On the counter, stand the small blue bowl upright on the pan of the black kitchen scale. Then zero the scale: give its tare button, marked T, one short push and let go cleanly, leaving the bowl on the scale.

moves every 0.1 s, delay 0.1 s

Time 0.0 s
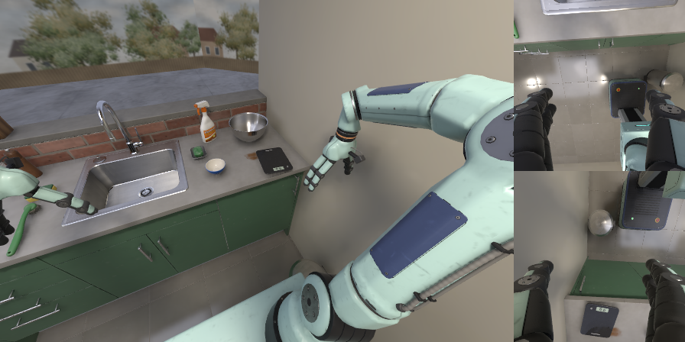C543 R570623373500600500408500460153t500408677i515590678m485590678e576527288 L365606315500600500592500540152t500592677i515409678m485409678e402529234

hold
R494501503t500504500i500497500m500497500
R484502508501500500500t500507500i500493500m500493500
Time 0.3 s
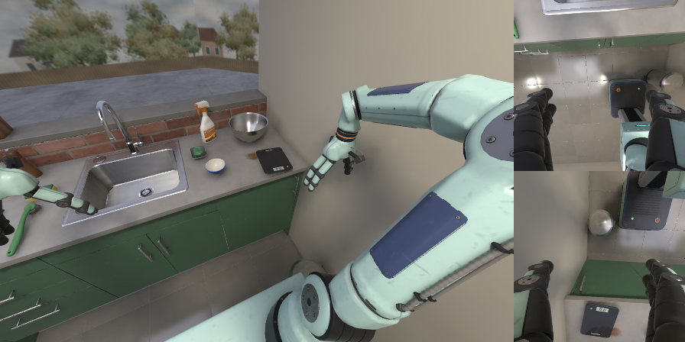C543 R570623373500600500408500460153t500408677i515590678m485590678e576527288 L365606315500600500592500540152t500592677i515409678m485409678e402529234

R471503515502501501500t500510500i500490500m500490500
R459505521502501501500t500510500i500490500m500490500
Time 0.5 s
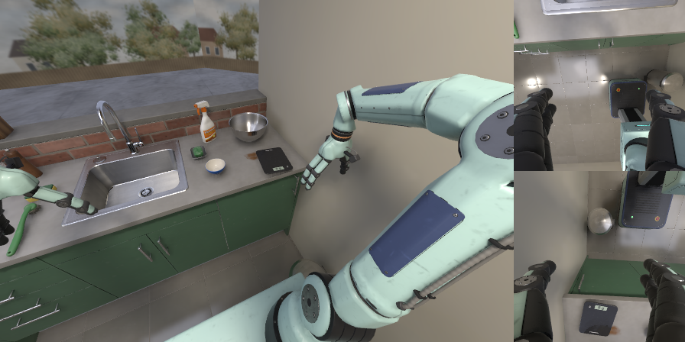C543 R566623375500600501408500460148t500414677i515584679m485584679e576527290 L365606315500600500592500540152t500592677i515409678m485409678e402529234

R453506524503501501500t500506502i500496501m500496501
R451506525503501501500t500496499i500501499m500501499
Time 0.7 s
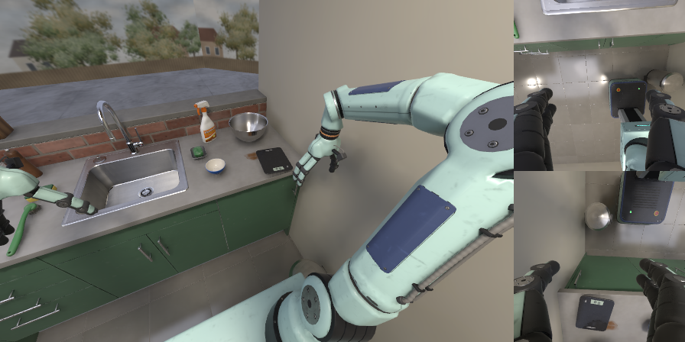C543 R556624380499600502408500461135t500421677i515578679m485578679e575528295 L365606315500600500592500540152t500592677i515409678m485409678e402529234

R451505525503501501500t500498499i500499499m500499499
R451506524503501502500t500501499
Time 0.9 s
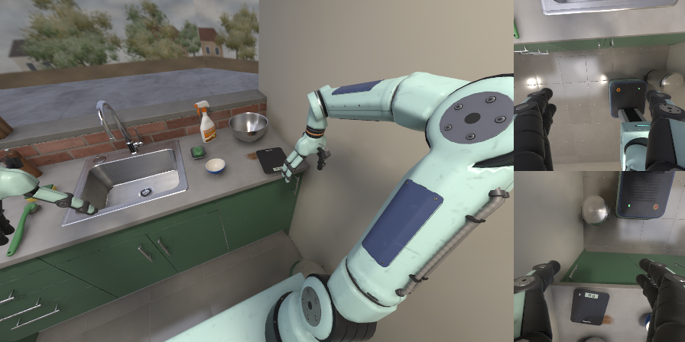C543 R546626386499600504407501462138t500418677i515579679m485579679e574529301 L365606315500600500592500540152t500592677i515409678m485409678e402529234

R451506524504500502500t500508501i500495501m500495501
R452506524504500502500t500519502i500486502m500486502
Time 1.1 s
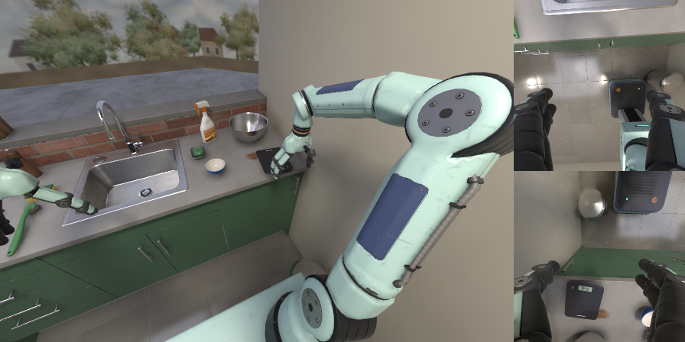C543 R535627391498600506407500463135t500420677i515577678m485577678e571530307 L365606315500600500592500540152t500592677i515409678m485409678e402529234

R451505525504501502500t500501500i500499500m500499500
R451506525i500504499m500504499
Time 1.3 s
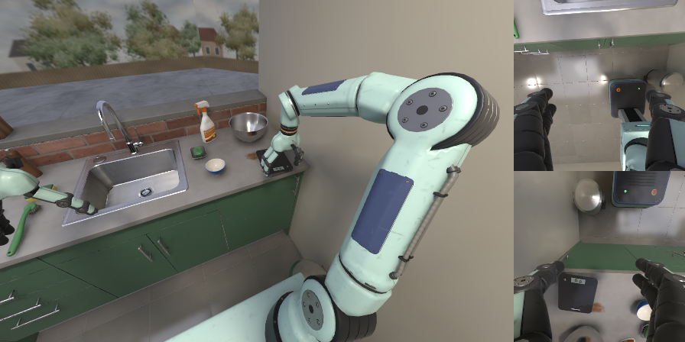C543 R525628396497600509407500463116t500431678i515569679m485569679e568532314 L365606315500600500592500540152t500592677i515409678m485409678e402529234

R451506525503501501500t500491498
R452506525504501501500
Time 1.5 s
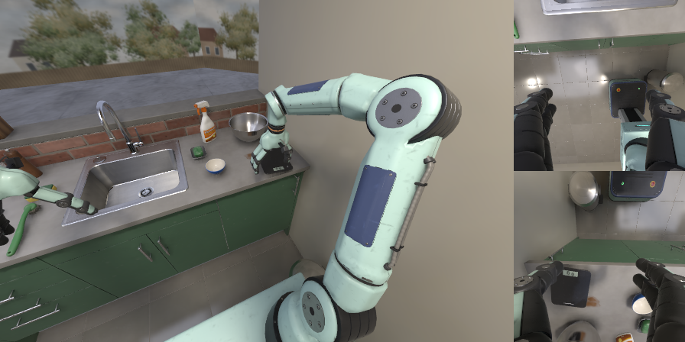C543 R515630401497599510407500464128t500424677i515574679m485574679e563535321 L365606315500600500592500540152t500592677i515409678m485409678e402529234

R452506525504501502500
R452506524504501502500
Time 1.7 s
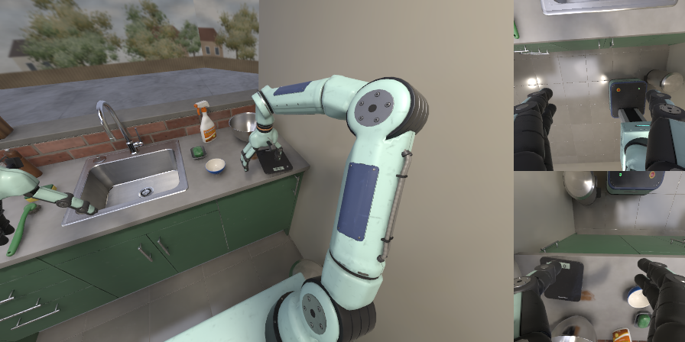C543 R504631407496599512406501465131t500422677i515576678m485576678e558537327 L365606315500600500592500540152t500592677i515409678m485409678e402529234

R452506525504501502500
R451505525
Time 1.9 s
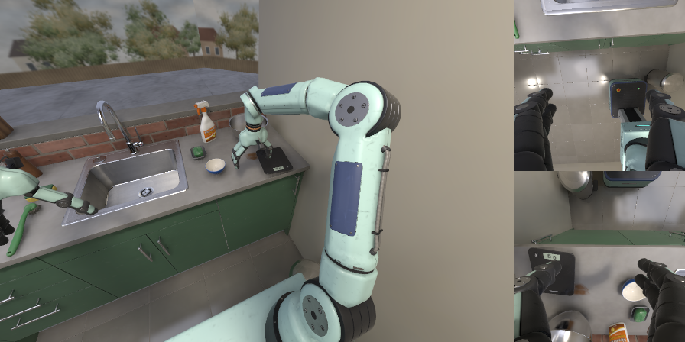C543 R494632412495599514406500465132t500422676i515576678m485576678e552540333 L365606315500600500592500540152t500592677i515409678m485409678e402529234

R451506525503501501500
R452506525504501501500
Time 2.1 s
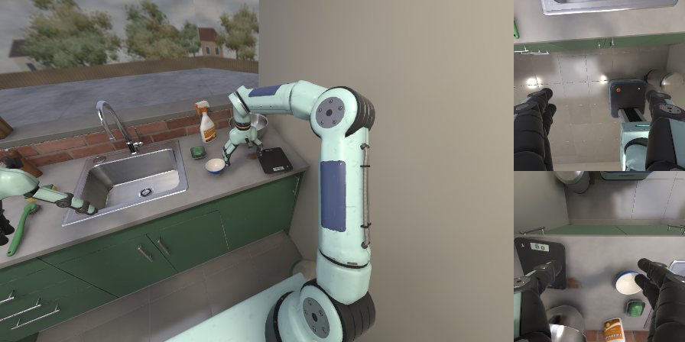C543 R483633417494599516406500466132t500422676i515576678m485576678e545545338 L365606315500600500592500540152t500592677i515409678m485409678e402529234

R453508525504501502500
R453510524504501502500
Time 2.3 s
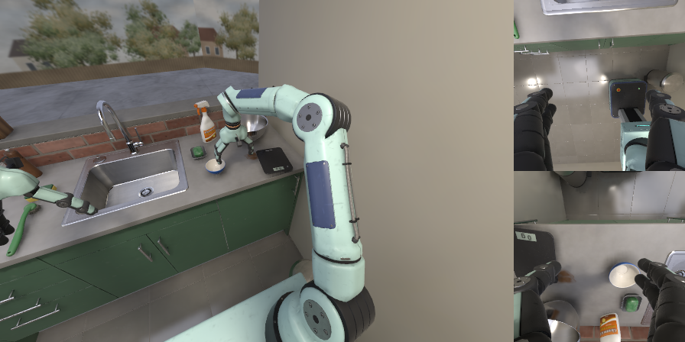C543 R473635422494598518406500467132t500422676i515576678m485576678e537549343 L365606315500600500592500540152t500592677i515409678m485409678e403529234

R453515524504500501500
R454519524504500501500
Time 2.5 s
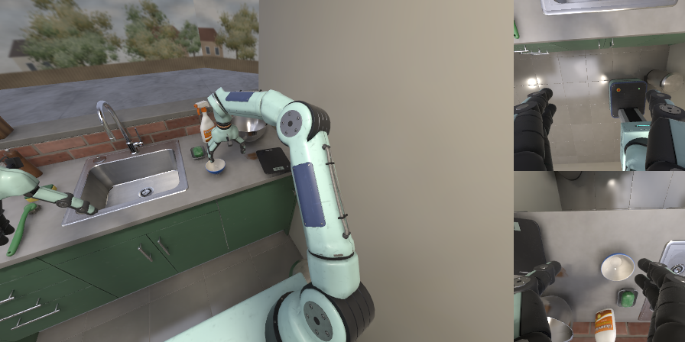C543 R463637428493598520405500468132t500422676i515576678m485576678e528555347 L365606315500600500592500540152t500592677i515409678m485409678e402529234

R462522521
R472523516
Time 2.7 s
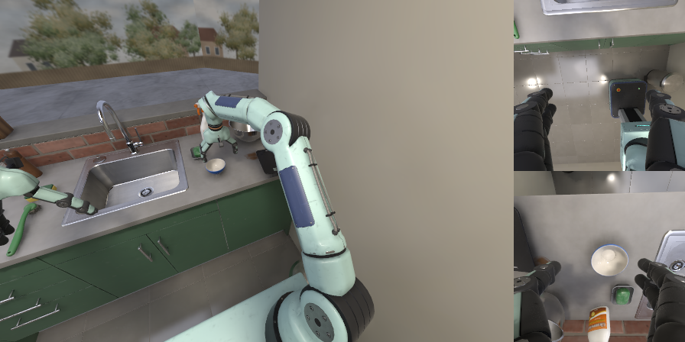C543 R453641432493597522405500468132t500422676i515576678m485576678e520562351 L365606315500600500592500540152t500592677i515409678m485409678e403529234

R482520511
R489515507
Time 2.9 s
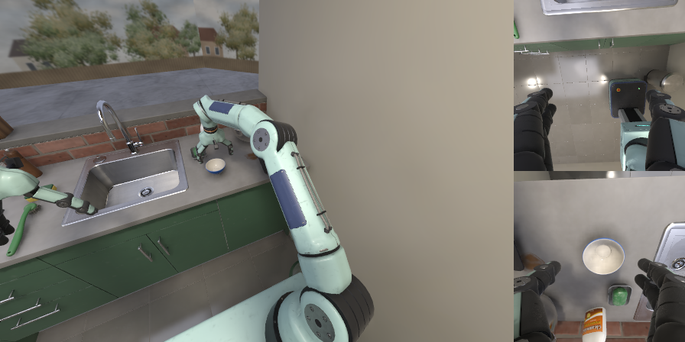C543 R448646435493597522405501468132t500422676i515576678m485576678e513569353 L365606315500600500592500540152t500592677i515409678m485409678e403529234

R494509504
hold
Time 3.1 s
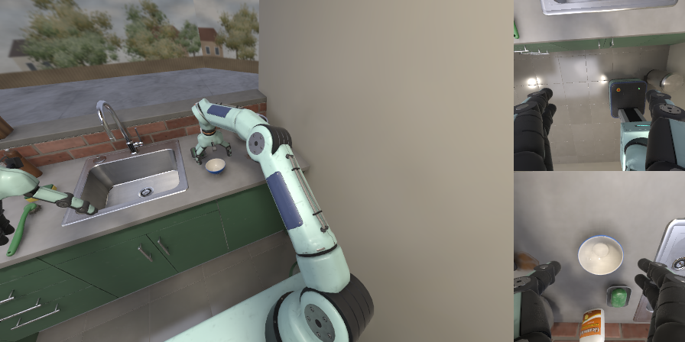C543 R446649436493597522405501468132t500422676i515576678m485576678e510573354 L365606315500600500592500540152t500592677i515409678m485409678e402529234

hold
hold
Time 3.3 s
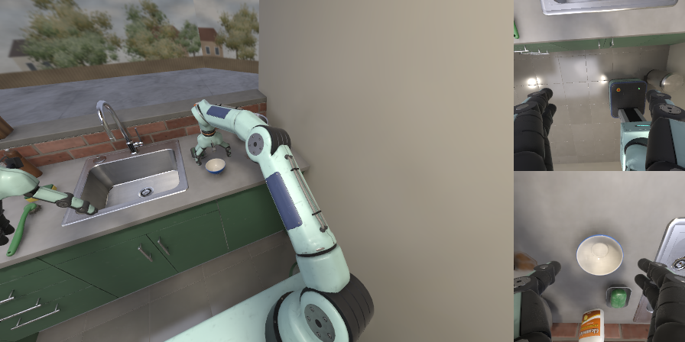C543 R445650437493597523405500468132t500422676i515576678m485576678e509574355 L365606315500600500592500540152t500592677i515409678m485409678e402529234

hold
R499510502t500505500i500498500m500498500
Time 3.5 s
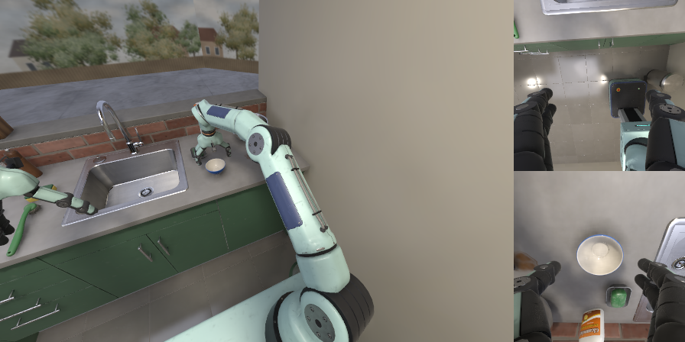C543 R445650437493597523405500468132t500422676i515576678m485576678e509573355 L365606315500600500592500540152t500592677i515409678m485409678e402529234

R498520503t500508500i500495500m500495500
R497529504t500511500i500491500m500491500
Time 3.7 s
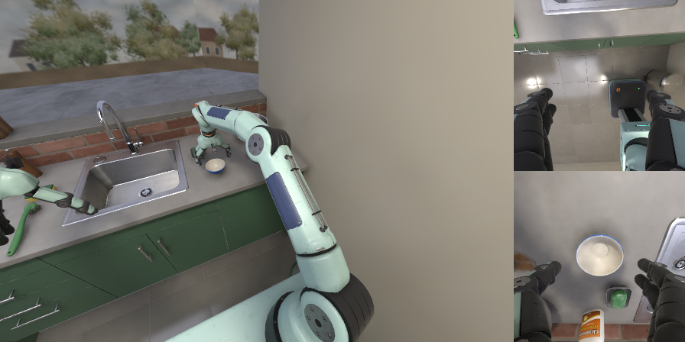C543 R445652437493597523405500468128t500425676i515575678m485575678e509574355 L365606315500600500592500540152t500592677i515409678m485409678e402529235

R497531504500500501500t500510500i500490500m500490500
R498528504i500489500m500489500
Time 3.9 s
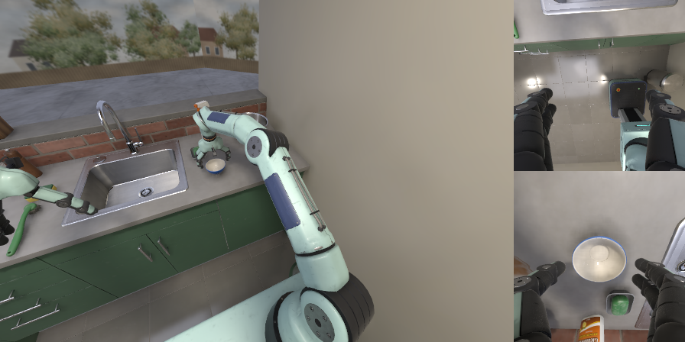C543 R445659438493597523405500468115t500432676i515569678m485569678e509577356 L365606315500600500592500540152t500592677i515409678m485409678e402529234

R499522503t500504500i500489500m500489500
R500515502t500492500i500489500m500489500
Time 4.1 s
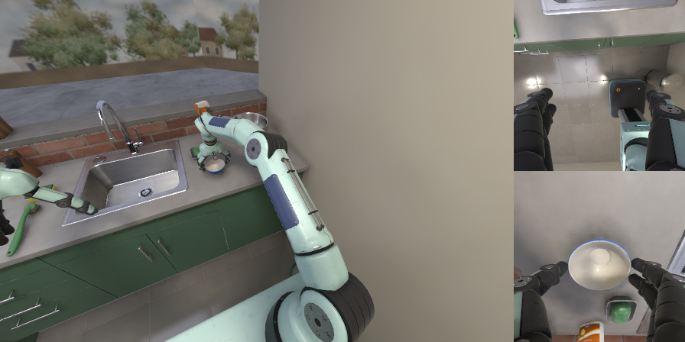C543 R444664439492597523405500468105t500436676i515562678m485563678e508580358 L365606315500600500592500540152t500592677i515409678m485409678e402529234

R500510501i500496500m500502500
R501505501t500501500i500499500m500500501
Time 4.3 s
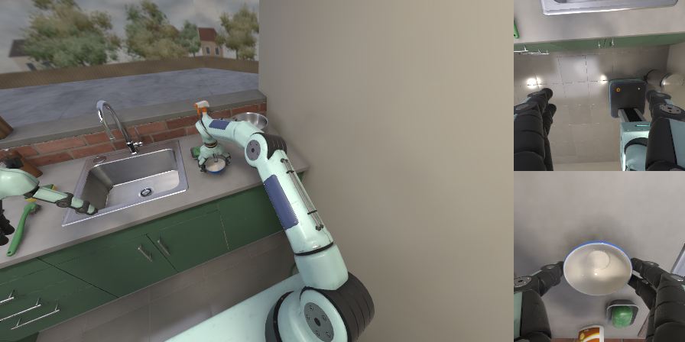C543 R444667439492597523405500468104t500431677i515558678m485556678e508581358 L365606315500600500592500540152t500592677i515409678m485409678e403529234

Rt500509501i500498500m500498500
R500499500t500513501i500494500m500492500
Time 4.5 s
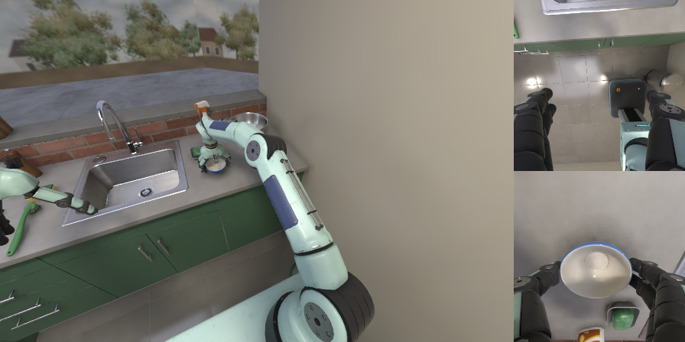C543 R444668439492597523405500468105t500431677i515558678m485559679e508582359 L365606315500600500592500540152t500592677i515409678m485409678e402529234

Ri500490500m500492499
Rt500510500i500488500m500492500
Rt500511500i500487500m500491500
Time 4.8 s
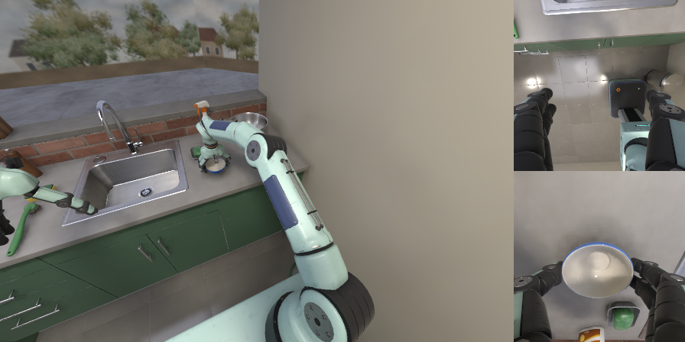C543 R444668439492597523405500468101t500434677i515558678m485556678e508582359 L365606315500600500592500540152t500592677i515409678m485409678e402529234

Rt500512500
hold
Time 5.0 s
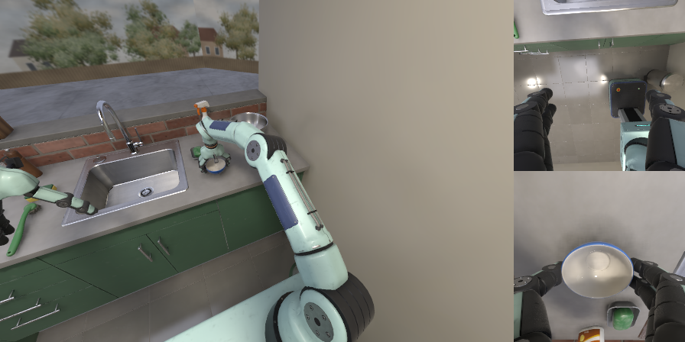C543 R444668439492597523405500468100t500434677i515557678m485556678e508582359 L365606315500600500592500540152t500592677i515409678m485409678e402529234

hold
R501493500
R502485500
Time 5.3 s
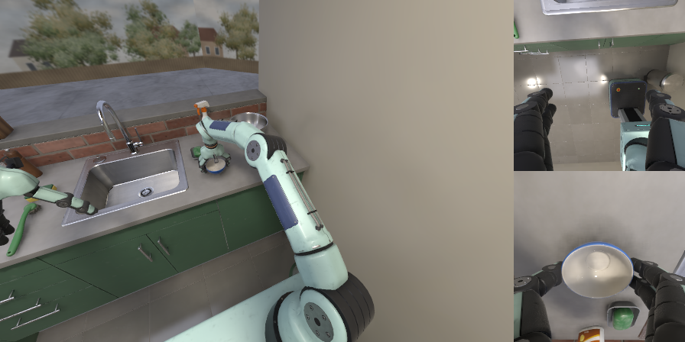C543 R444668439492597523405500468100t500434676i515557678m485556678e508582359 L365606315500600500592500540152t500592677i515409678m485409678e402529234

R505475502
R511471503
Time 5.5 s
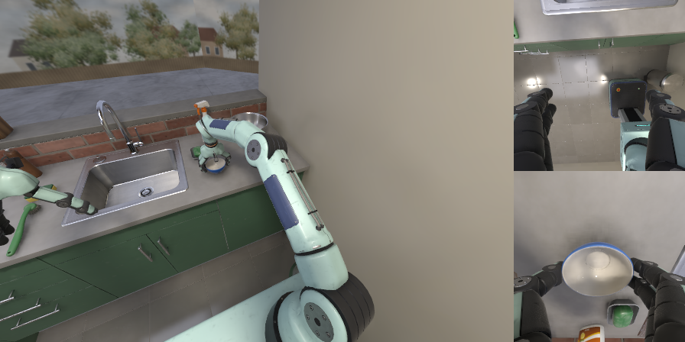C543 R445665439492597523405500468100t500434676i515558678m485554678e508581358 L365606315500600500592500540152t500592677i515409678m485409678e402529234

R523470507500501500500
R535474511
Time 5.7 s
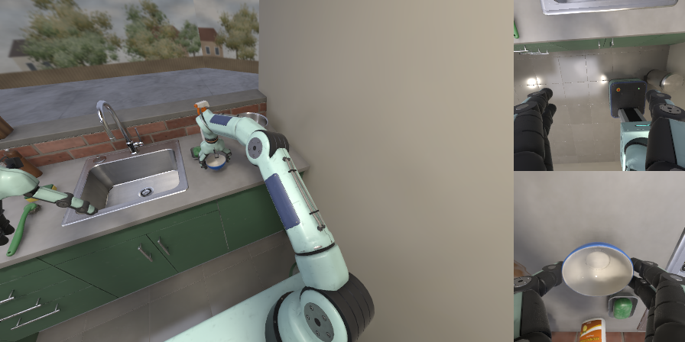C543 R446659440492597523405500467100t500434676i515558678m485554678e510578357 L365606315500600500592500540152t500592677i515409678m485409678e403529234

R544483514500502500500
R547492514e533491505
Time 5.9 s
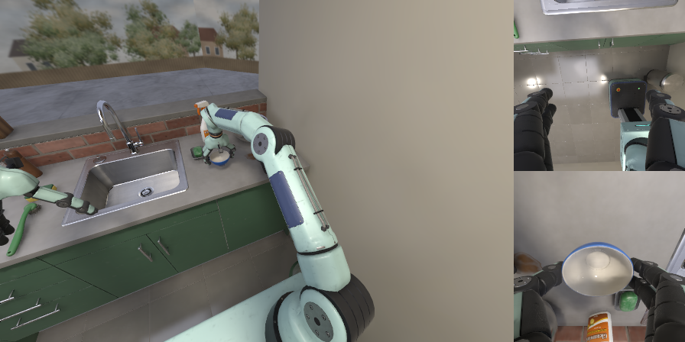C543 R453654442492597523405500468100t500434676i515558678m485554678e514574357 L365606315500600500592500540152t500592677i515409678m485409678e403529234

R548498514499502500500
R548499515
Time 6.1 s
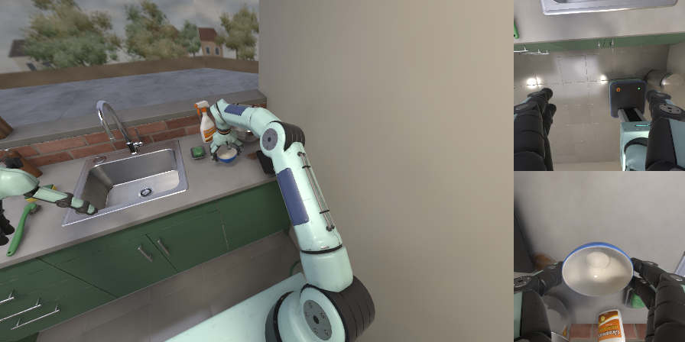C543 R463652445492597523405500470100t500434676i515558678m485554678e521572358 L365606315500600500592500540152t500592677i515409678m485409678e402529234

R548499516500501499500
R549499515500502499500
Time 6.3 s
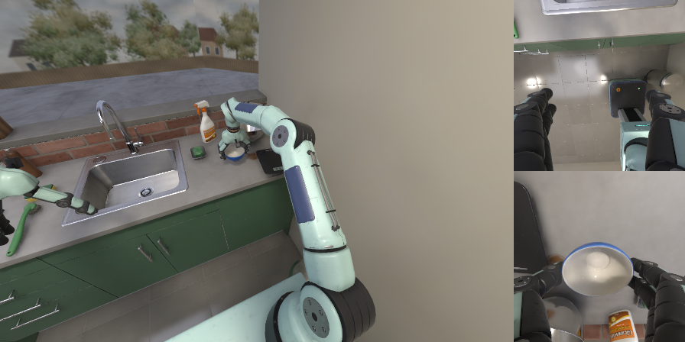C543 R473652448492597523404499471100t500434676i515558678m485554678e528571359 L365606315500600500592500540152t500592677i515409678m485409678e402529234

R549500515
R548500515500502500500
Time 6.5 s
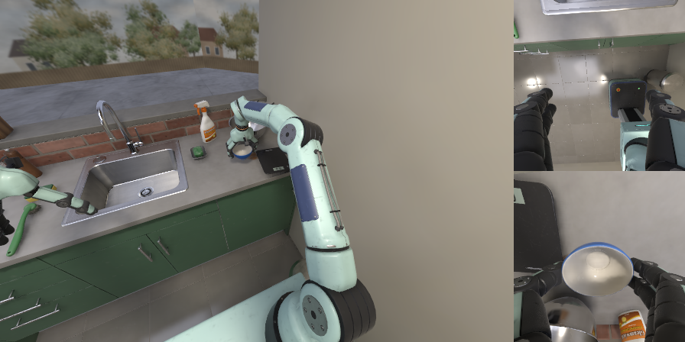C543 R484651452493597523404500472100t500434676i515558678m485554678e533571360 L365606315500600500592500540152t500592677i515409678m485409678e402529234

R548499515
R548499514500502499500
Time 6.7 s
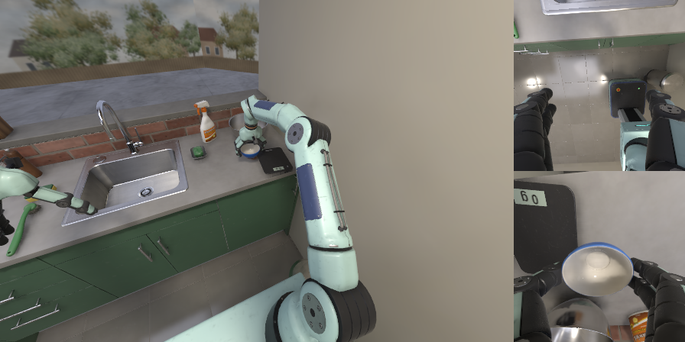C543 R494652455493597523404500473100t500434676i515558678m485554678e538571360 L365606315500600500592500540152t500592677i515409678m485409678e402529234

R548501514
R547503515500501500500
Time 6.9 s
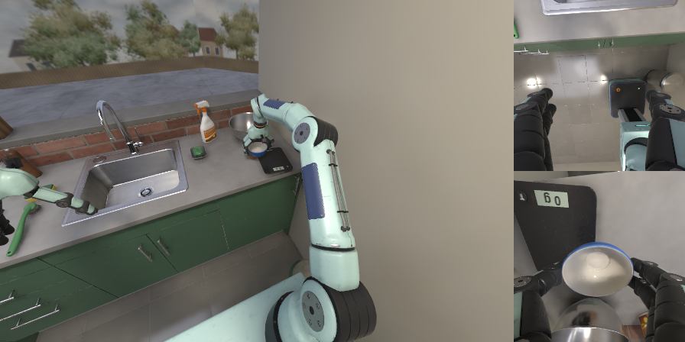C543 R504652458494597523403500474100t500434676i515558678m485554678e543572361 L365606315500600500592500540152t500592677i515409678m485409678e402529234

R541508513500501500500
R532513510
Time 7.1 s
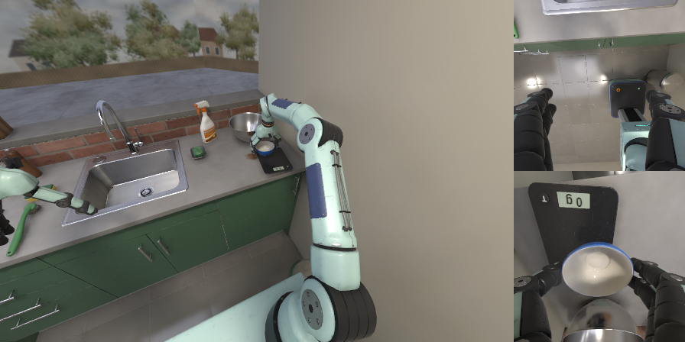C543 R514652461494597523403500475100t500434676i515558678m485554678e547573362 L365606315500600500592500540152t500592677i515409678m485409678e402529234

R520516506
R512516504
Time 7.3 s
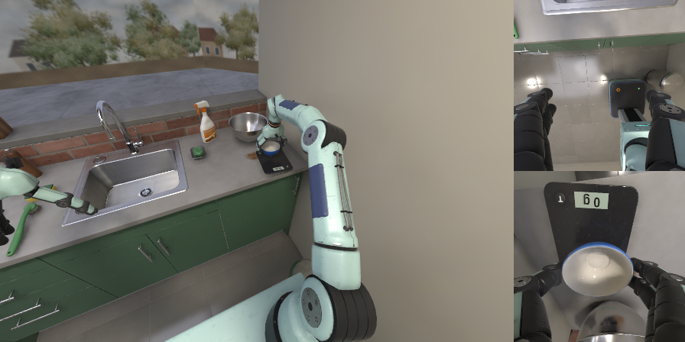C543 R522655464494597523403500475100t500434676i515558678m485554678e550576363 L365606315500600500592500540152t500592677i515409678m485409678e402529234

R506513502
R502509501
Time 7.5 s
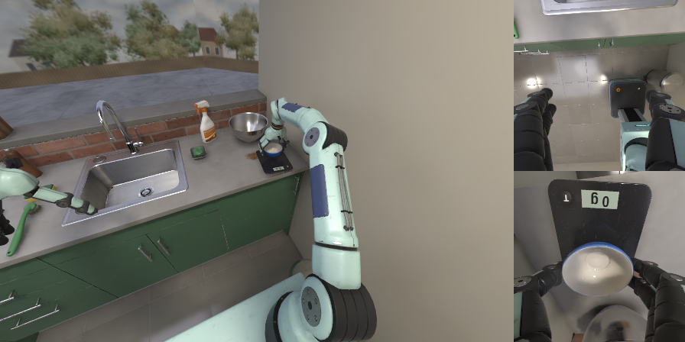C543 R524659465494597523403500475100t500434676i515558678m485554678e551577364 L365606315500600500592500540152t500592677i515409678m485409678e402529234

R500504500
hold
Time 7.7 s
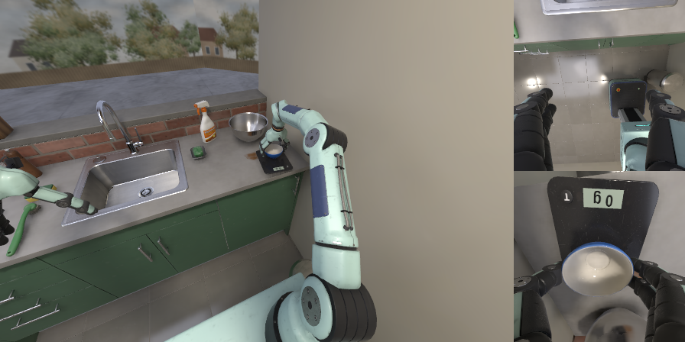C543 R525661465494597523403500475100t500434676i515558678m485554678e551578364 L365606315500600500592500540152t500592677i515409678m485409678e402529234

hold
hold
R500502499
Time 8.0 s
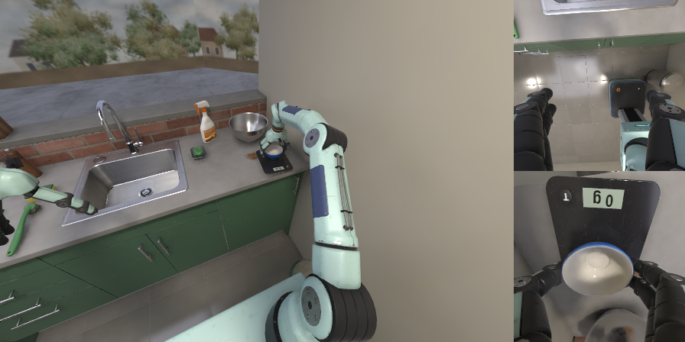C543 R525661465494597523403500475100t500434676i515558678m485554678e552578364 L365606315500600500592500540152t500592677i515409678m485409678e402529234

R500504499
R500505500
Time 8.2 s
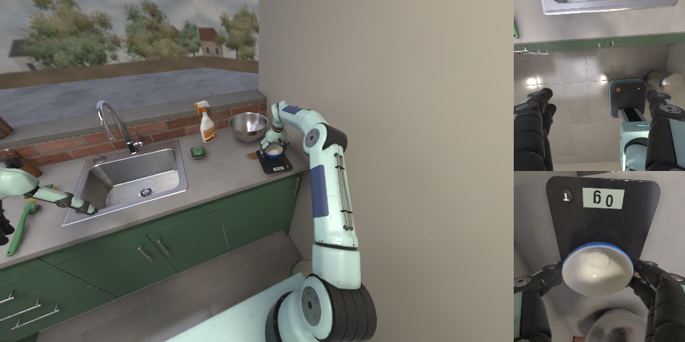C543 R525662465494597523403500475100t500434676i515558678m485554678e552578364 L365606315500600500592500540152t500592677i515409678m485409678e402529234

R500504500
R500504500
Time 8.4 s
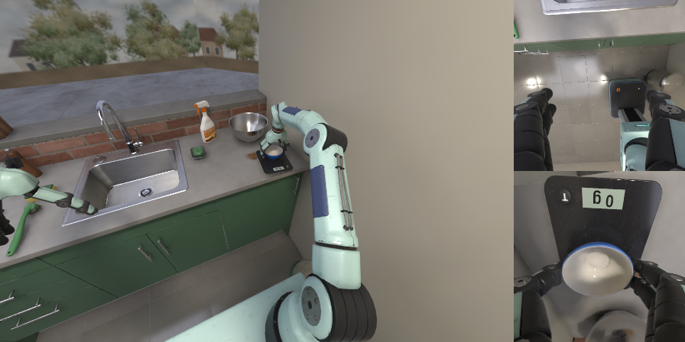C543 R525663465494597523403500475100t500434676i515558678m485554678e552579364 L365606315500600500592500540152t500592677i515409678m485409678e402529234

R500499500
hold
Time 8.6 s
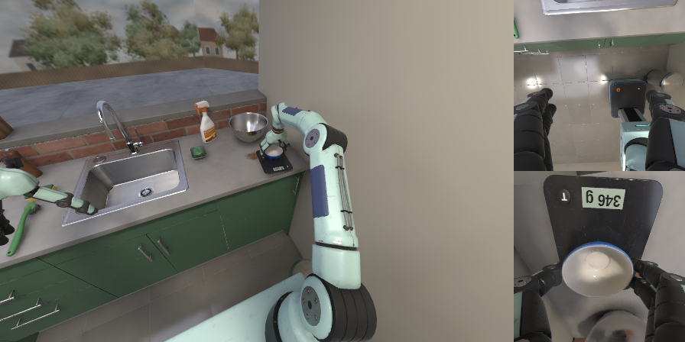C543 R525663465494597524403500475100t500434676i515558678m485555678e552579365 L365606315500600500592500540152t500592677i515409678m485409678e402529235

hold
hold
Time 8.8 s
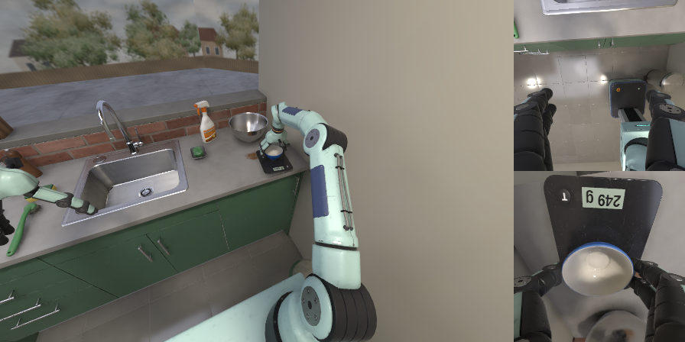C543 R525663465494597523403500475100t500434676i515558678m485554678e552579364 L365606315500600500592500540152t500592677i515409678m485409678e402529234

hold
hold
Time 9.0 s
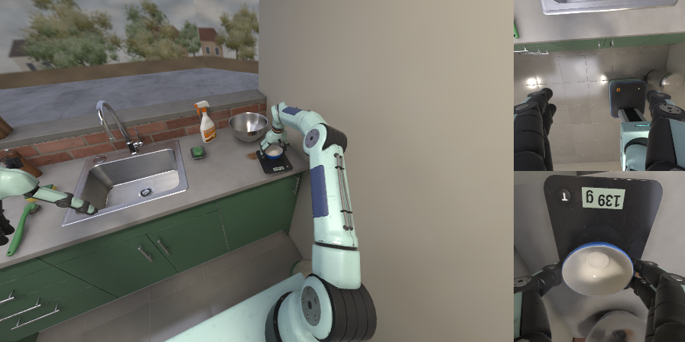C543 R525663465494597523403500475100t500434676i515558678m485554678e552579365 L365606315500600500592500540152t500592677i515409678m485409678e402529234

R500501500t500506501i500493500m500497500
Rt500501500i500499500m500499500
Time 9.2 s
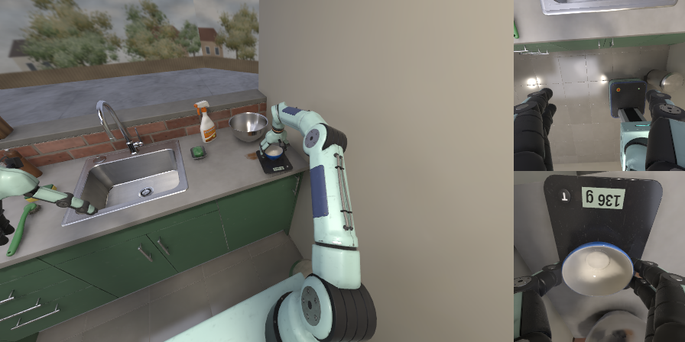C543 R525663465494597523403500475100t500434676i515558678m485554678e552579364 L365606315500600500592500540152t500592677i515409678m485409678e402529234

Rt500499500i500501500m500501500
R500501500
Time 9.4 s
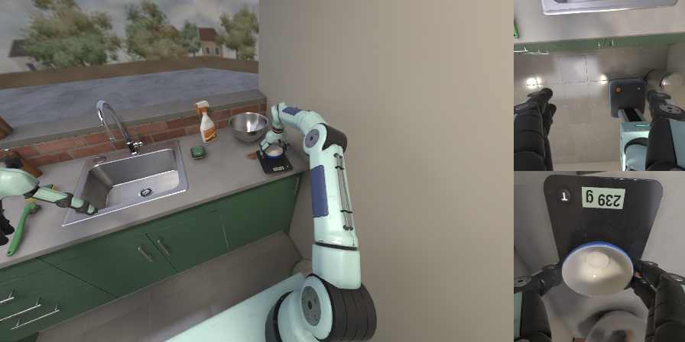C543 R525663465494597523403500475101t500434676i515558678m485555678e552579365 L365606315500600500592500540152t500592677i515409678m485409678e402529234

Rt500499500i500501500m500501500
R500500500i500501500m500501500
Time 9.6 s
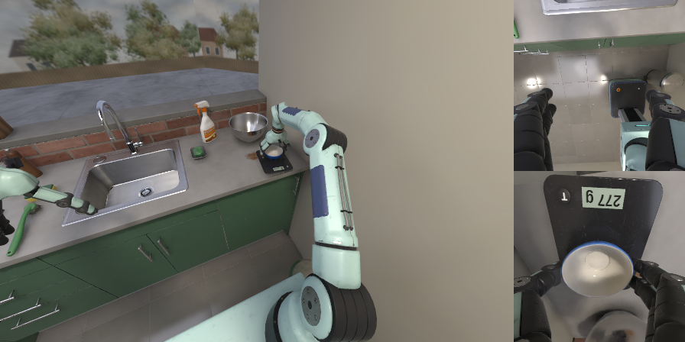C543 R525663465494597523403500475103t500432676i515559678m485556678e552579365 L365606315500600500592500540152t500592677i515409678m485409678e402529234

R500493500t500496500i500505500m500505500
R500485499t500494500i500508500m500512500
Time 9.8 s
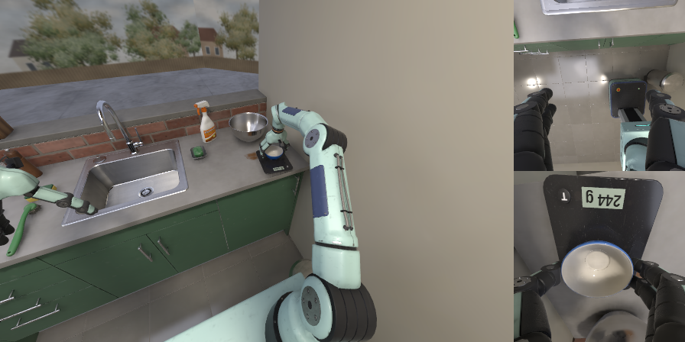C543 R525663465494597523403500475104t500432676i515559678m485556678e552579365 L365606315500600500592500540152t500592677i515409678m485409678e402529234

R500475497t500493500i500511500m500514500
R501471493499500501500i500509500m500511500
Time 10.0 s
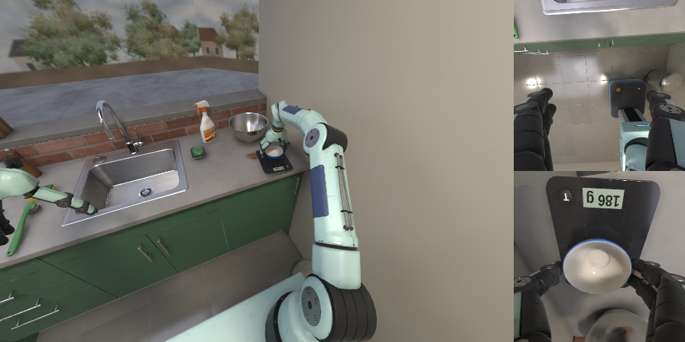C543 R525660465494597523403500476112t500429676i515564678m485561678e552578364 L365606315500600500592500540152t500592677i515409678m485409678e402529234

R503473480495500504500t500499500
R505482465490499506500t500501500
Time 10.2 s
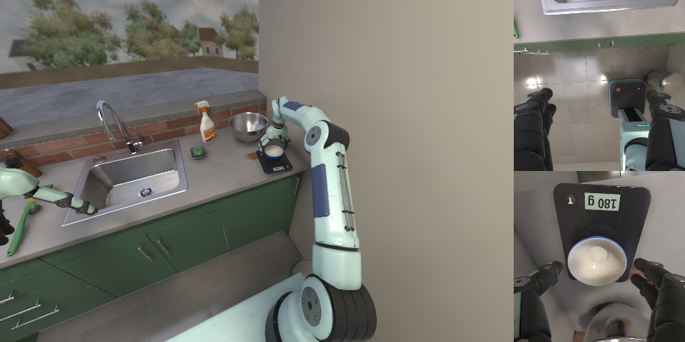C543 R525654464494597523403500475123t500425676i515570678m485570678e552575362 L365606315500600500592500540152t500592677i515409678m485409678e402529234

R508491457487499508500
R508499455486499509500
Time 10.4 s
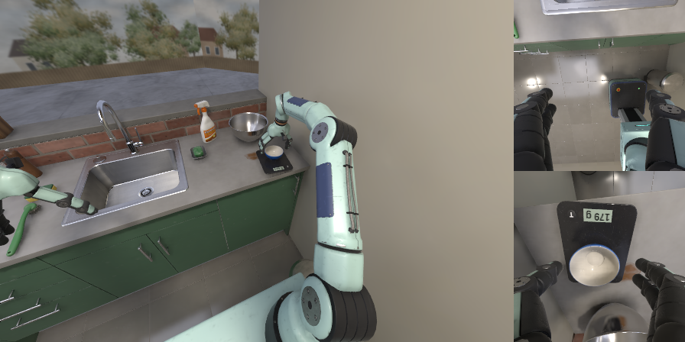C543 R526650457490598517403494475124t500425676i515572678m485572678e555570359 L365606315500600500592500540152t500592677i515409678m485409678e402529234

R506510463487499508500
R504519473489498507500
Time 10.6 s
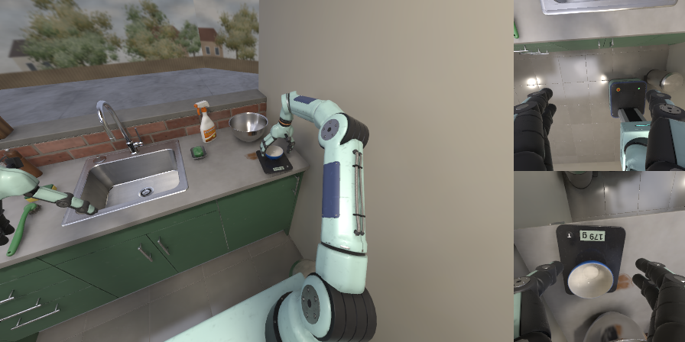C543 R528649447483598508404486476124t500426676i515572678m485572678e561567357 L365606315500600500592500540152t500592677i515409678m485409678e402529234

R502523485491499506500
R502521493493499504500
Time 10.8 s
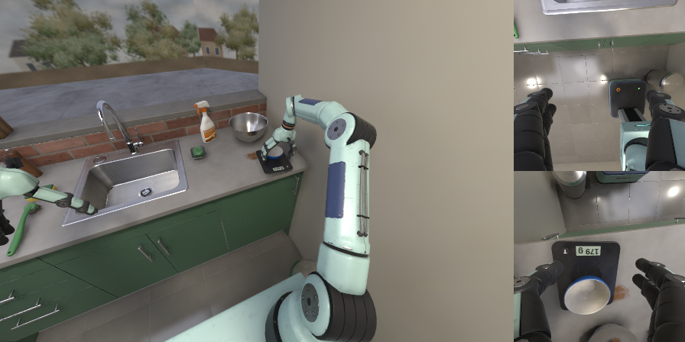C543 R528653441479598500405479476124t500426676i515572678m485572678e564567356 L365606315500600500592500540152t500592677i515409678m485409678e402529235

R501516498
R500510500
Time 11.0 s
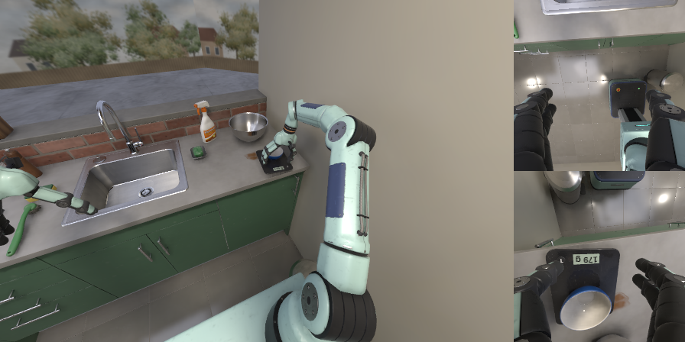C543 R528658439475597495406475476124t500426676i515572678m485572678e565571358 L365606315500600500592500540152t500592677i515409678m485409678e402529234

hold
hold
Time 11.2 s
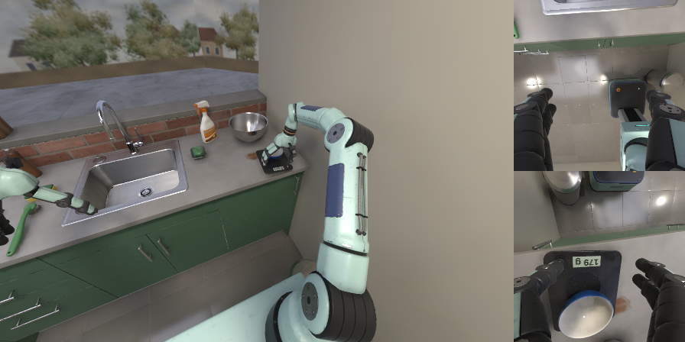C543 R529660439475597494406474476124t500426676i515572678m485572678e565572359 L365606315500600500592500540152t500592677i515409678m485409678e402529234

hold
R500501500
R499503501500501501500
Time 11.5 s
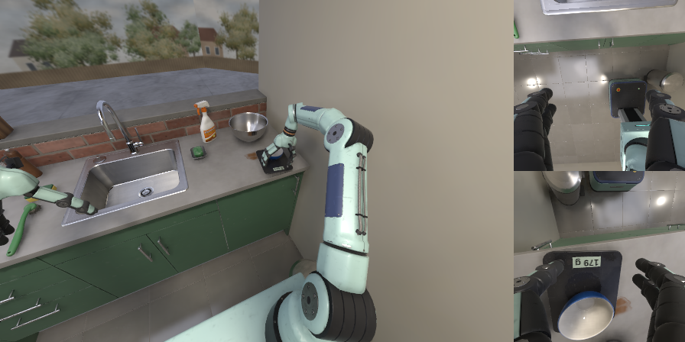C543 R529660439475597494406474476124t500426676i515572678m485572678e565572359 L365606315500600500592500540152t500592677i515409678m485409678e402529234

R499505501
R500505501
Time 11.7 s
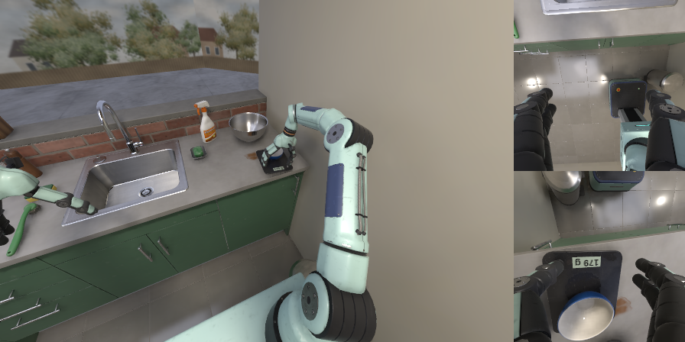C543 R528661439475597494406474477124t500426676i515572678m485572678e565573359 L365606315500600500592500540152t500592677i515409678m485409678e402529234

R500505500
R499506500
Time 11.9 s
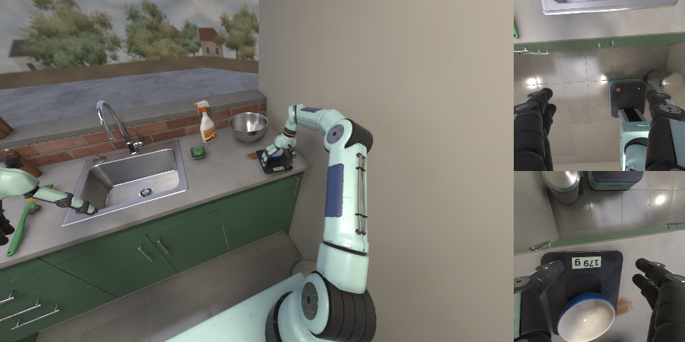C543 R528662439474596494406474477124t500426676i515572678m485572678e565573359 L365606315500600500592500540152t500592677i515409678m485409678e402529234

R499506500
R500507500
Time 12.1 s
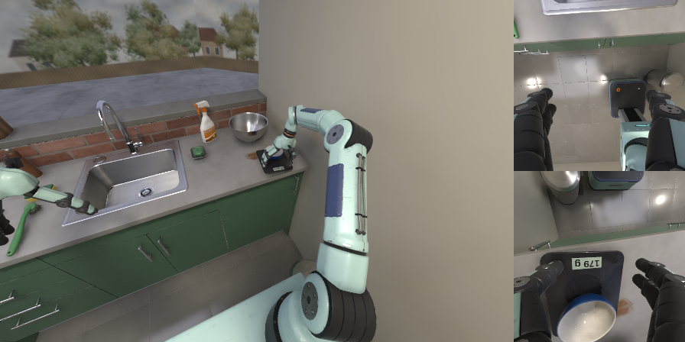C543 R528663439474596494406474477124t500426676i515572678m485572678e565574360 L365606315500600500592500540152t500592677i515409678m485409678e402529234

R500500500
hold
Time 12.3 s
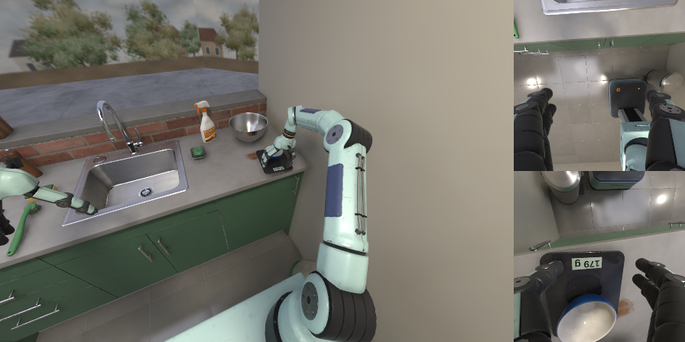C543 R528663440475597495406475477124t500426676i515572678m485572678e565573360 L365606315500600500592500540152t500592677i515409678m485409678e402529235

hold
hold
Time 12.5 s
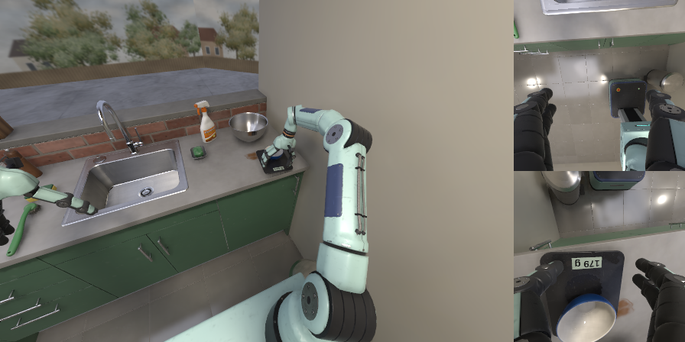C543 R528663439475597494406475477124t500426676i515572678m485572678e565573359 L365606315500600500592500540152t500592677i515409678m485409678e402529234

hold
Rt500501501
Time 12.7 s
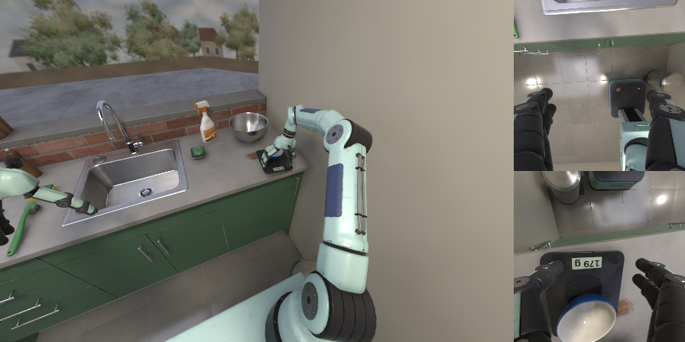C543 R528663439475597494406474477124t500426676i515572678m485572678e565573360 L365606315500600500592500540152t500592677i515409678m485409678e402529234

R500496500
R500487499
R500476498500500498500
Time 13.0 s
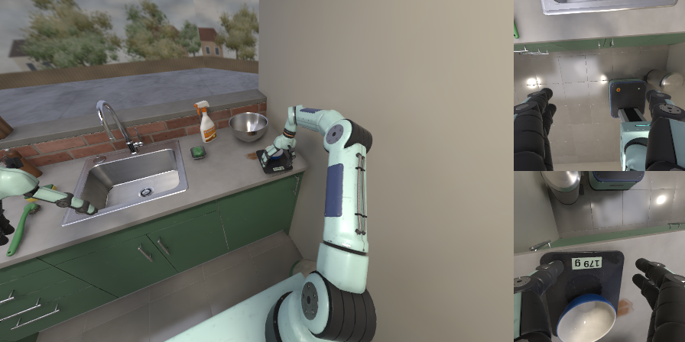C543 R528662439475597494406474477124t500426677i515572678m485572678e565573359 L365606315500600500592500540152t500592677i515409678m485409678e402529234

R501466495501500494500
R501460490502500491500t500499500
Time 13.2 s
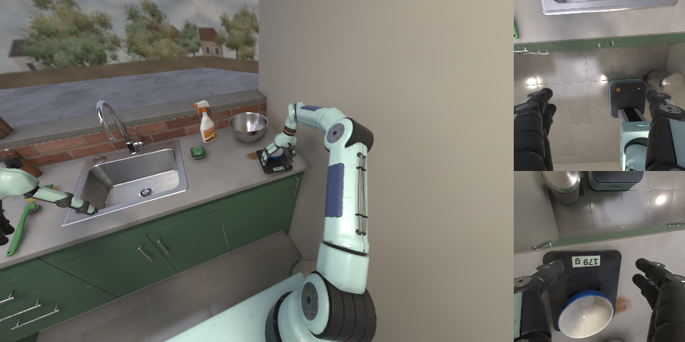C543 R528658439476597494406475477123t500427677i515572678m485572678e564571358 L365606315500600500592500540152t500592677i515409678m485409678e402529234

R501456484502500489500
R503458481502500488500
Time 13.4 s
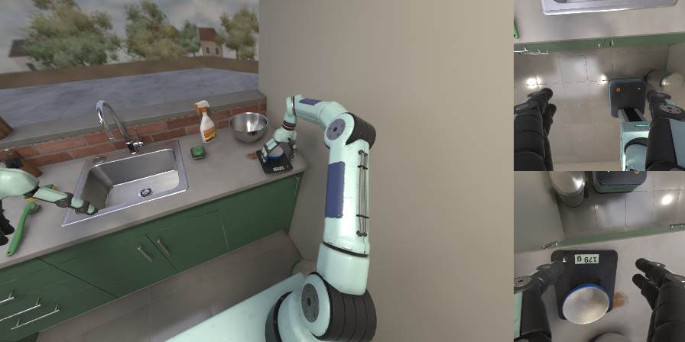C543 R529650437482598496405481477123t500426677i515572678m485572678e562565355 L365606315500600500592500540152t500592677i515409678m485409678e402529234

R504464479502500489500
R504473482502500491500
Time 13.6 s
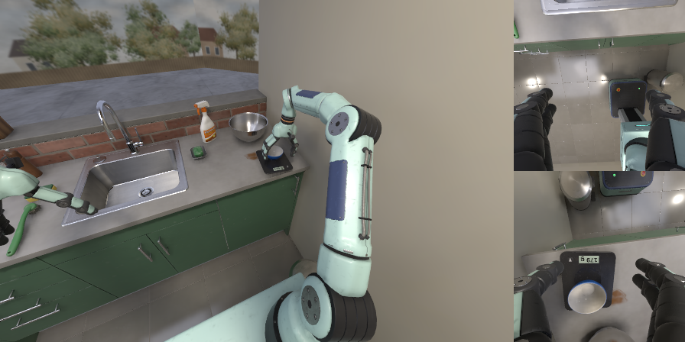C543 R530641433490599498403490476124t500426677i515572678m485572678e560558350 L365606315500600500592500540152t500592677i515409678m485409678e402529234

R502481487501500494500
R502490492
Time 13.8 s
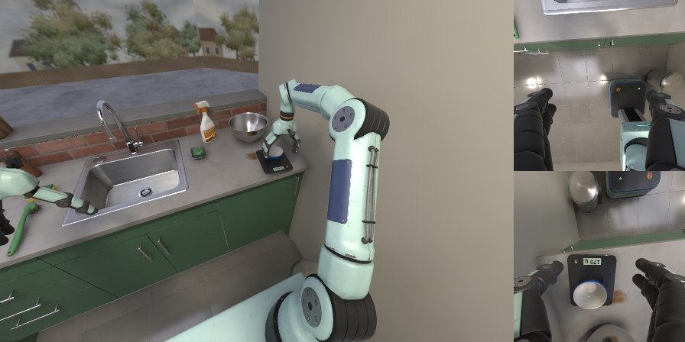C543 R531634429496600500403496476124t500426677i515572678m485572678e560553346 L365606315500600500592500540152t500592677i515409678m485409678e402529235

hold
R501500499499499499500
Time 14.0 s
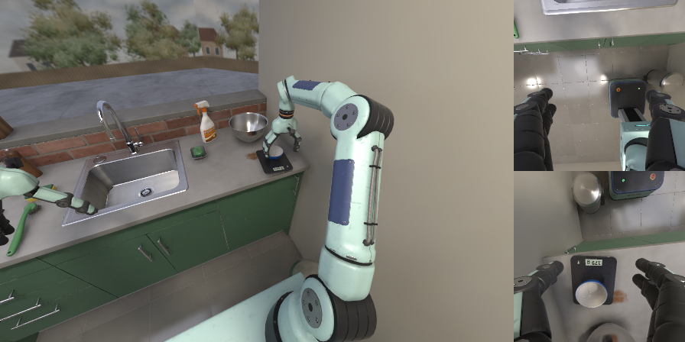C543 R531632427499600500403499476124t500426677i515572678m485572678e559551344 L365606315500600500592500540152t500592677i515409678m485409678e402529234

R500500500
hold
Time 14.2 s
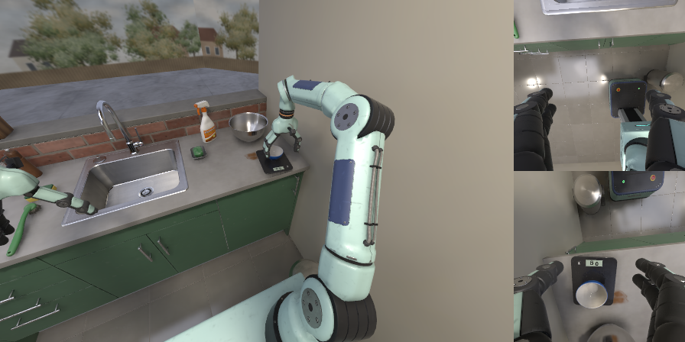C543 R531632427499600500403499476124t500426677i515572678m485572678e559551344 L365606315500600500592500540152t500592677i515409678m485409678e402529234

hold
hold
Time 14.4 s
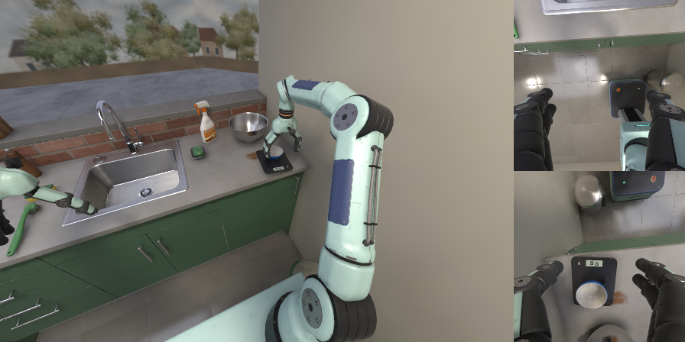C543 R531632427500600500403500476124t500426677i515572678m485572678e559551344 L365606315500600500592500540152t500592677i515409678m485409678e402529234

hold
hold
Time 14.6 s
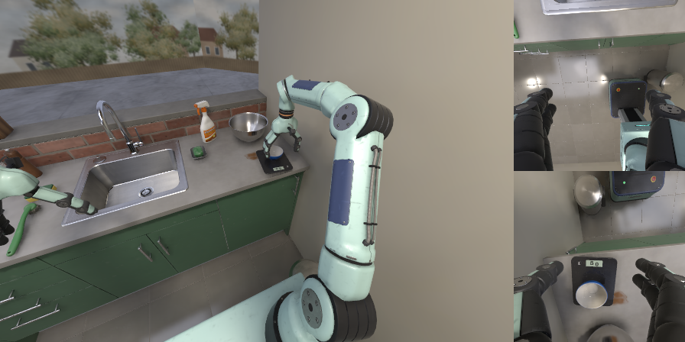C543 R531632427500600500403499476124t500426677i515572678m485572678e559551344 L365606315500600500592500540152t500592677i515409678m485409678e402529234

hold
hold
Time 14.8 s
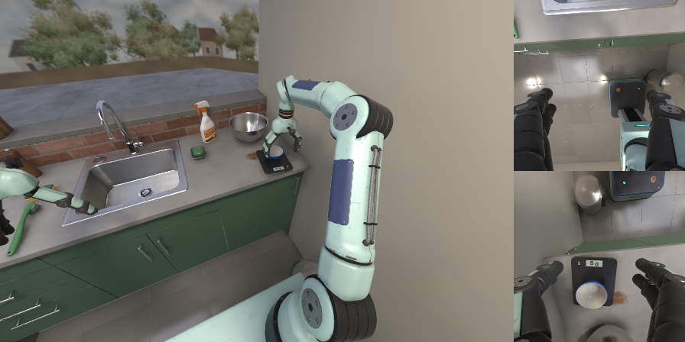C543 R531632427500600499403499476124t500426677i515572678m485572678e559551344 L365606315500600500592500540152t500592677i515409678m485409678e402529234

hold
hold
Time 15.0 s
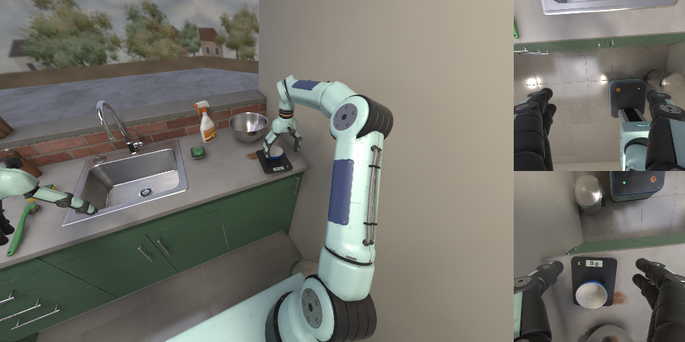C543 R531632427500600499403499476124t500426677i515572678m485572678e559551344 L365606315500600500592500540152t500592677i515409678m485409678e402529234

done
